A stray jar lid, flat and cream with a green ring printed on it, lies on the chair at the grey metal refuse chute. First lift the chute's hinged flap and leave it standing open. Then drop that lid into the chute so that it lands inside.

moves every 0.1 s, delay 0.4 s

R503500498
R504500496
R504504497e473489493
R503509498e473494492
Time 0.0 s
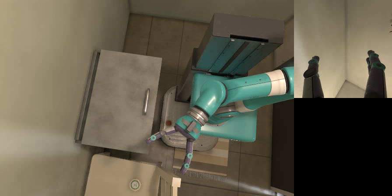C577 R518661243436506423577503436106t500437622i510562623m490562623e626645293

R503514497e473500492
R503518497e473503493
R503523498e473505492
R503526498e472505492
R503525497e472505493
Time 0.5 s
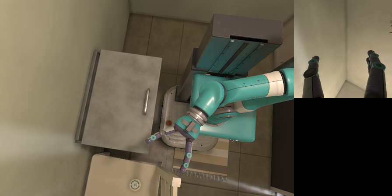C577 R518665243436506423577503436106t500437622i510562623m490562623e626649293

R504522497e473506493
R504522498e474506492
R503523498e474506492
R503523498e474506493
R503522498e475506493
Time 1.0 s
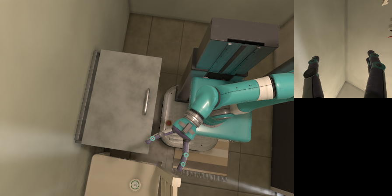C577 R518677243436506423577503436106t500437622i510562623m490562623e625660293

R504522498e475506493
R503521497e475506494
R503522497e475506494
R503521498e475507493
R503522498e476507493
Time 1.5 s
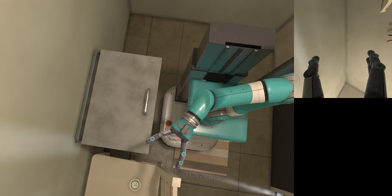C577 R519689243436506423577503436106t500437622i510562623m490562623e625671292

R503521498e475507493
R503521498e475507493
R503521498e476507493
R503522498e476507494
R503520498e476507494
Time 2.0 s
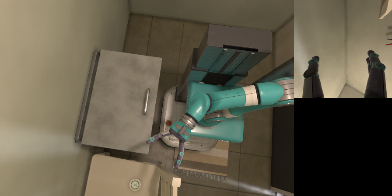C577 R519701243436506423577503436106t500437622i510562623m490562623e625683292

R503521498e476507494
R502521498e476507494
R502521498e476508494
R503519498e478509494
R503514498e479510494
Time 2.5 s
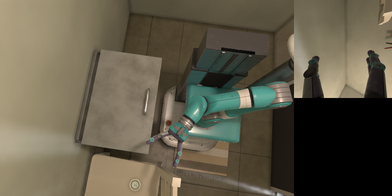C577 R519712243436506423577503436106t500437622i510562623m490562623e624694292

R502508498e479503494
R502503498
hold
hold
hold
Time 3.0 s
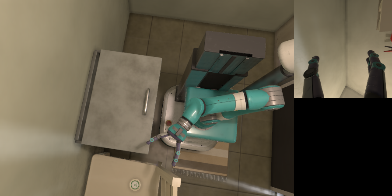C577 R519721243436506423577502436106t500437622i510562623m490562623e625705292

R500501500504499502500
R498502501508498505500
R496504504512498507500
R495505506515497509500
R495506506517496509500
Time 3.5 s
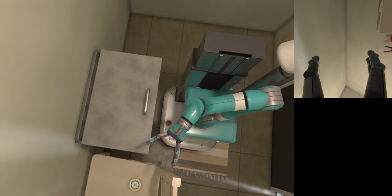C577 R518721243437507423577505437106t500437622i510562623m490562623e624704291

R495506506517496509500
R496506507517496509500
R497505507517496509500
R497505506516495508500
R497504506516495508500
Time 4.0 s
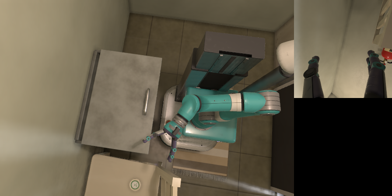C577 R515724247440519423578532447106t500437622i510562623m490562623e619701287

R498504506517495509500
R499504507517495509500
R499505507517495508500
R499505506517495508500
R499504506516494509500
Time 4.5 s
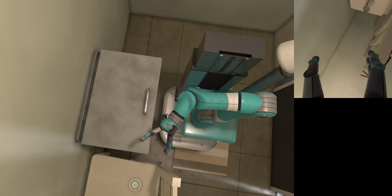C577 R512727250442533425575558468106t500437622i510562623m490562623e616700285

R499504506516494508500
R499505506517494508500
R500504506517494508500
R500504507516494507500
R500504507516494507500
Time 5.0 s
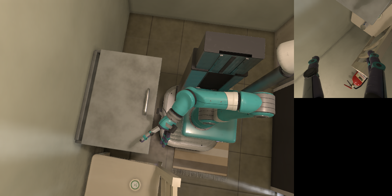C577 R511729254444546431566575496106t500437622i510562623m490562623e614699285

R500505506517493507500
R500504506517493507500
R500504506517493507500
R500504507517492507500
R500504507517492506500
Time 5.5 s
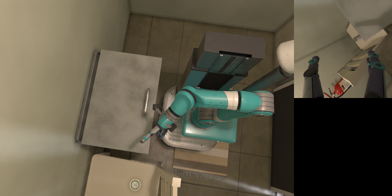C577 R510732258444558440554580527106t500437622i510562623m490562623e613698286

R501505507517493506500
R501504506516492506500
R501504506517492505500
R500504507517492505500
R501504507517492505500
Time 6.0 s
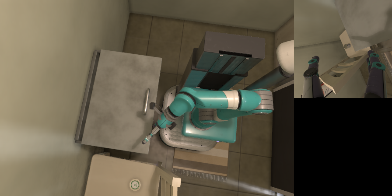C577 R509734263444568452538572558106t500437622i510562623m490562623e612698288

R501504507517492505500
R501504506517491504500
R501504506517491504500
R501505507517492504500
R501504507517492504500
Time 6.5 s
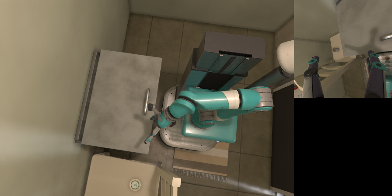C577 R508736267444575466521553582106t500437622i510562623m490562623e612698290

R501504507517491503500
R502504507517491503500
R502504507517491503500
R502504506517491502500
R502505506517491502500
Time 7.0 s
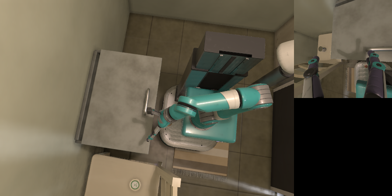C577 R507738272443580481504526597106t500437622i510562623m490562623e611698293

R502504507517491502500
R502504507518492502500
R502504506518492501500
R502504506517491501500
R502504506517491501500
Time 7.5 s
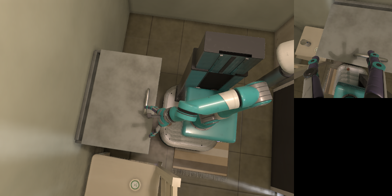C577 R507740277441581496486495599106t500437622i510562623m490562623e610698295

R502504506518491501500
R502504506518492500500
R502505507518492500500
R502505506517492500500
R502505506517492499500
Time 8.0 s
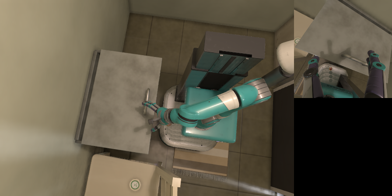C577 R507742282438578512471464589106t500437622i510562623m490562623e609698298

R502505506518492499500
R502505506518492499500
R501505506518492499500
R501505506518492498500
R501505506518493498500
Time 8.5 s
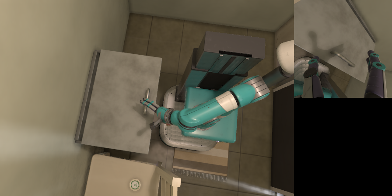C577 R506744287436572527459438567106t500437622i510562623m490562623e608697299

R501505506518493498500
R500504506518493498500
R500505506518493498500
R499505506518493498500
R499505505517494498500
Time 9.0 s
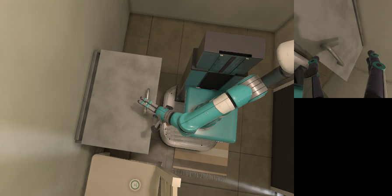C577 R505746291433563540449422537106t500437622i510562623m490562623e605697300

R500505504515495498500
R501504503513496498500
R501502501509497499500
R501501500506498499500
R502501500504499500500
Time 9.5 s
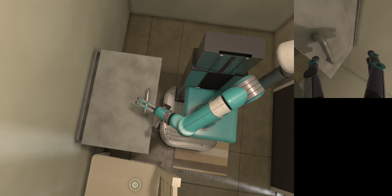C577 R504749296430552550443418506106t500437622i510562623m490562623e601695298

R502501499502499500500
R502500498
hold
hold
hold
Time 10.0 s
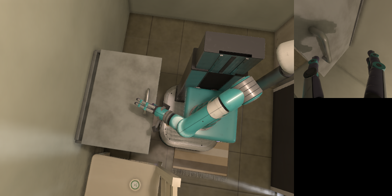C577 R503749297429547552442419495106t500437622i510562623m490562623e600695298

hold
R503500498
R504500497
R504500497
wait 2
R499502499
R496504501
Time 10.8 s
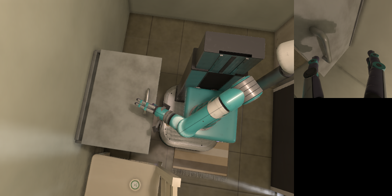C577 R504749296429547552442419495106t500437622i510562623m490562623e600695298

R493508505
R493511507
R493511507
R493509507
R492501505
R492492504
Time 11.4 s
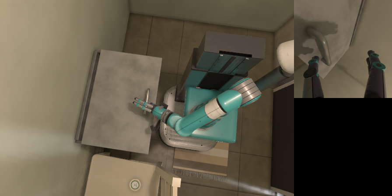C577 R500752299429547552442419495106t500437622i510562623m490562623e598694295

R492483503
R492477503500500499500
R488468502
R485461502t500509505
R479457503498497500500t500513507
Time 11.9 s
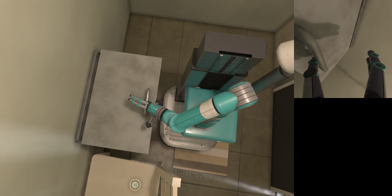C577 R495751302429548552442419495106t500431620i510562623m490562623e596694292

R474456504496495500500t500517508
R468456505493494501500t500522510
R462458506491492502500t500525511
R457460506491491504500t500526512
R455464507491492504500t500525510
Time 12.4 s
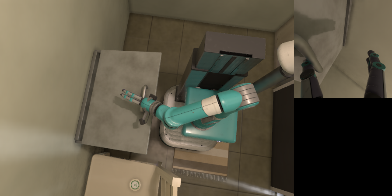C577 R486730304430553547439421498106t500424615i510562623m490562623e596694291

R455469508490493503500t500521507
R456473507490493503500
R459479507491493503500t500509503
R464483506492493503500t500505502
R472486504494494502500t500501501
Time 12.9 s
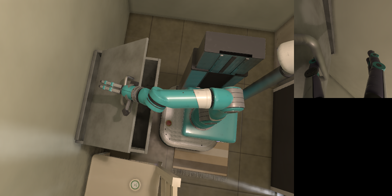C577 R467712307425560529439421504105t500444625i510562623m490562623e579693288

R482488502495496502500t500500501
R499484500t500499500
R513478497500498503500t500499500
R520473495501499504500t500501500
R522472495500500505500
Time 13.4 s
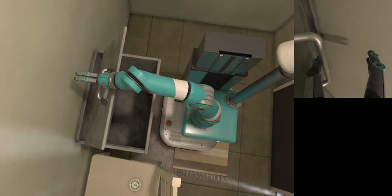C577 R449702310422561513439421509105t500443625i510562623m490562623e557699293

R524476495500500505500t500498499
R528481496501500505500t500495498
R531493495501500504500t500495498
R532506495501500504500
R527519495
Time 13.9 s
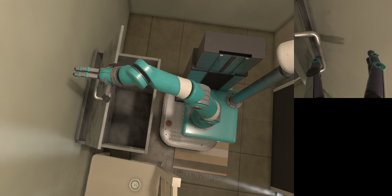C577 R456687308418556512445417509106t500441624i510562623m490562623e559698292

R517527497500500502500
R498526500500500502500
R482520503500500502500
R467508505500500502500
R461497506501500502500
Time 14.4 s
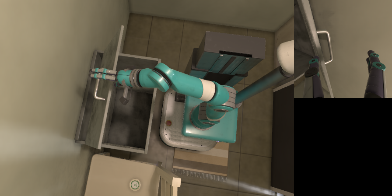C577 R468691306415550513450414508106t500437623i510562623m490562623e581693289

R461494506501500503500
R466495505t500506503
R476497504t500507503
R483500502t500508503
R491501501t500508503
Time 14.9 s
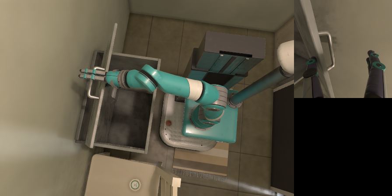C577 R452693309413548513453412507106t500432620i510562623m490562623e566696291

R496502501t500507502
R500503500t500507503
hold
Rt500507503
R505504499
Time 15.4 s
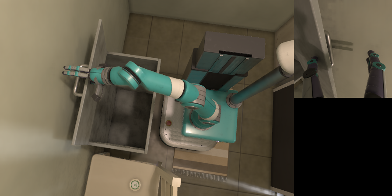C577 R442691310413547513454412507106t500435621i510562623m490562623e552701293

hold
hold
R511504499t500503501i500496500m500496500
R518505497t500501500i500495500m500495500
R529507489499499500500t500499500
R536511479498498499500t500497499i500496500m500496500
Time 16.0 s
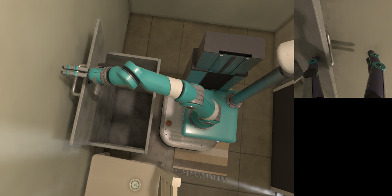C577 R442691310413547513454412507106t500437622i510562623m490562623e552701293

R538515468496497497500i500496500m500496500
R535519461494497495500i500496500m500496500
R529525458493496493500t500508502i500496501m500496501
R524529457493495491500t500503500i500499500m500499500
R517534457492495490500t500504500
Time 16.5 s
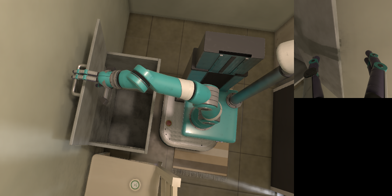C577 R454694304412547511454412508105t500437623i510556624m490556624e571694290

R512537457492495490500t500502499i500500499m500500499
R508539457493495490500t500504499
R506540458493496490500t500505499
R504542459494496490500t500510502i500492501m500492501
R504542460494496490500t500502500i500501500m500501500
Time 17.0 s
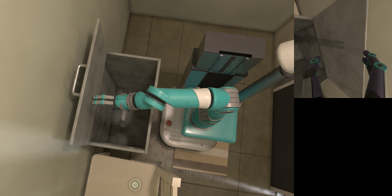C577 R466709282419559498442420515097t500441623i510553624m490553624e581693288

R503542460494496491500i500501500m500501500
R503543461494497491500
R503544461495497491500
R504544461496497491500
R504544462496498491500
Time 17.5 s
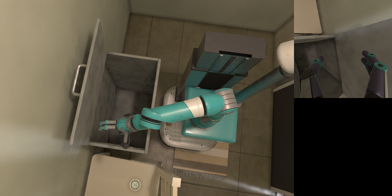C577 R468730261431571485427434518087t500449623i510550624m490550624e575694285

R505544463496498491500
R505544464496498491500
R506545464496499491500
R506546465497499492500
R507546465497499492500
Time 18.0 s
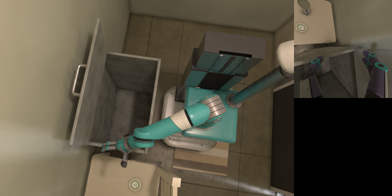C577 R469753240445580477417448520091t500447622i510552623m490552623e564697279

R508546466497500492500
R509547468497500492500
R510547469498500492500
R510548470498500492500
R511549472498501493500
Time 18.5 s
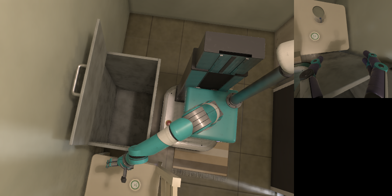C577 R471777221459586471409463521091t500447622i510552623m490552623e552704268

R512550474498501493500
R513550475498502493500
R513550476499502493500
R514550477499502493500
R514549479499502493500
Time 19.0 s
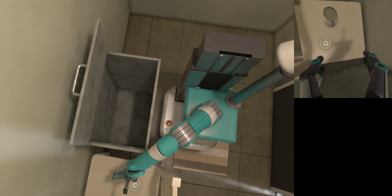C577 R476803206471590468405478523091t500447622i510552623m490552623e541717255

R514543482499502494500
R512536485499502496500
R509526489499501497500
R507518493499501498500
R504510497
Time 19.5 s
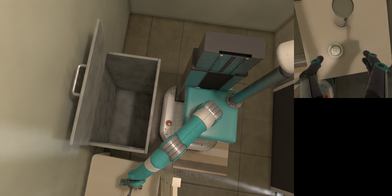C577 R483829193483593468404491526091t500447622i510552623m490552623e535735244

R503505499
R502502500
R502501500500500500500
hold
hold
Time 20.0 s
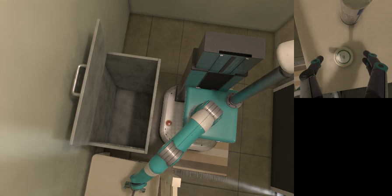C577 R486839189486593467404496528091t500447622i510552623m490552623e534742240

hold
hold
R502501501
R501501502
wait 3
R502510502
R502519504
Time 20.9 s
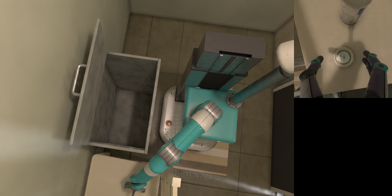C577 R486840189486593467404496528091t500447622i510552623m490552623e534742241

R502523505
R502523504t500501500
R502520502t500505501i500497501m500497501
R501516501t500501500i500501500m500501500
R502513501t500505501i500497501m500497501
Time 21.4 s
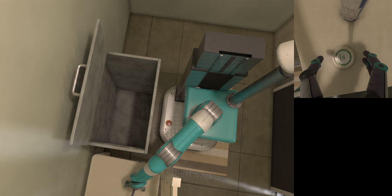C577 R486846190486593467404496528091t500447622i510552623m490552623e532746240

R502510501t500509501i500493501m500493501
R502506500t500515501i500488501m500488501
Rt500514501i500490501m500490501
Rt500518500i500490500m500487501
Rt500516499i500492499m500487500
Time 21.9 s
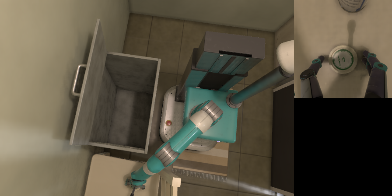C577 R486853191486593467404496528086t500449623i510550624m490550624e531752239

Rt500515499i500493499m500486500
R503506501t500513499i500493499m500485500
Rt500513499i500491499m500485500
Rt500514498i500490499m500484499
R503499501t500515498i500490499m500483499
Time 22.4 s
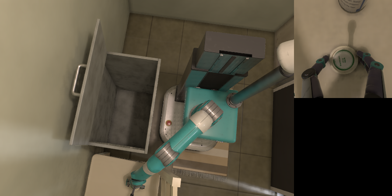C577 R486853191486593467404496528065t500462623i510537624m490544624e531752239

R503487501t500516498i500489499m500481499
R501470501t500517497m500481498
R498456502498500500500
R496450504497501501500
R495448506496501501500
R494448508495501502500
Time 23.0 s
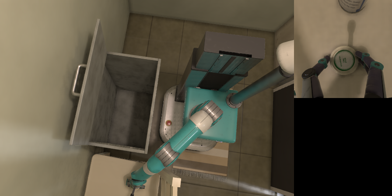C577 R486849191486593467404496528061t500463622i510534623m490542623e532746240

R493449511494501502500
R493450513494501502500
R493451515493502503500
R494451517493502503500
R494451519493502503500
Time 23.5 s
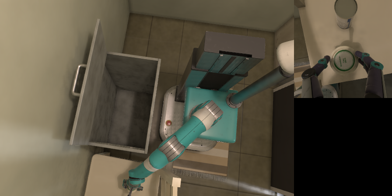C577 R482822194483590460405495530061t500463622i510534623m490542623e536727249

R494453521493502503500
R495454523493502504500
R496455526493502504500
R497457529493502504500
R497459531493502504500
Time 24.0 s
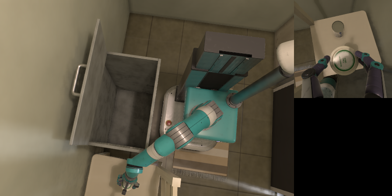C577 R478795203477583450406494534061t500463622i510534623m490542623e544711262

R498460533493502505500
R499463536493503505500
R500466539493504505500
R500471543493504505500
R500477546494505504500
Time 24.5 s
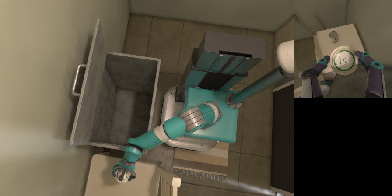C577 R474769220468572439408492539061t500463622i510534623m490542623e554701276

R501487549495506504500
R502498551496506503500
R503509551497506502500
R503519548498506501500
R503525541499506500500
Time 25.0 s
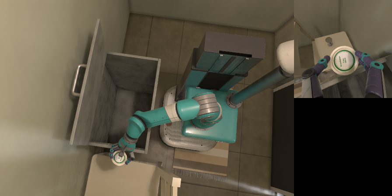C577 R473755241458562434412490547061t500463622i510534623m490542623e565696286

R503526533499506499500
R503522525499505499500
R503517518500503500500
R503512511500502500500
hold
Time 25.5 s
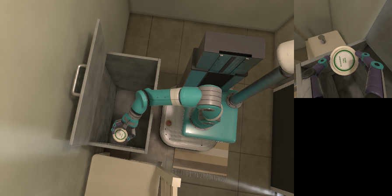C577 R474762265449558436418490557061t500463622i510534623m490542623e565696292

R502502501
hold
hold
Rt500509499i500495499m500491500
Rt500499500i500499500m500500501
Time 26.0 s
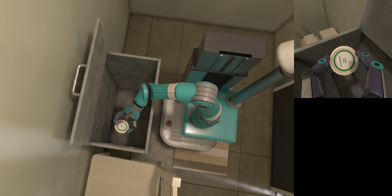C577 R474768272446557438421491560061t500463622i510534623m490542623e563697294

Rt500498500i500502500m500501500
Rt500497500i500503500m500503500
Rt500497500i500505500m500503500
Rt500493500i500510500m500506500
Rt500494500m500504500
Rm500501500
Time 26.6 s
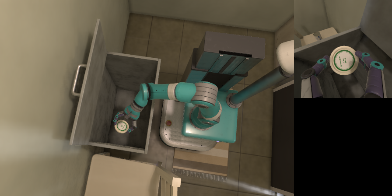C577 R474768272446557438421491560065t500461622i510535623m490544623e563697294

Rm500496500
Rm500496500
R503495501t500492500i500508500m500505500
R506485504i500508500
R508474507
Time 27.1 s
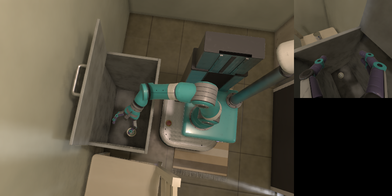C577 R474768272446557438421491560077t500454622i510544623m490548623e563697294

R510466509
R511463510
R510464510
R509470509
R507477506
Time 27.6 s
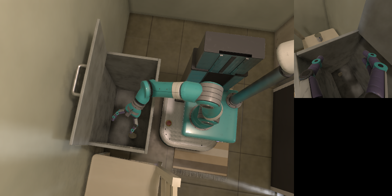C577 R477758275446557438421491560091t500447622i510552624m490552623e569695293

R505484504
hold
hold
hold
hold
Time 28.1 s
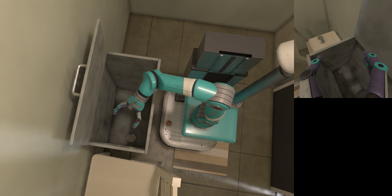C577 R480743279446557438421491560092t500446622i510552623m490552623e576694291

hold
hold
hold
hold
R503500500
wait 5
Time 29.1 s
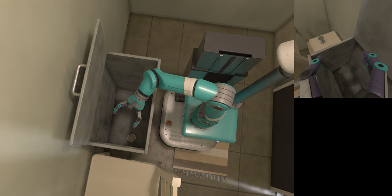C577 R480742279446557438421491560092t500446622i510552623m490552623e577693291

hold
hold
hold
hold
hold
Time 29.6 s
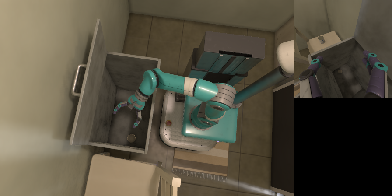C577 R480742279446557438421491560092t500446622i510552623m490552623e577693291

done
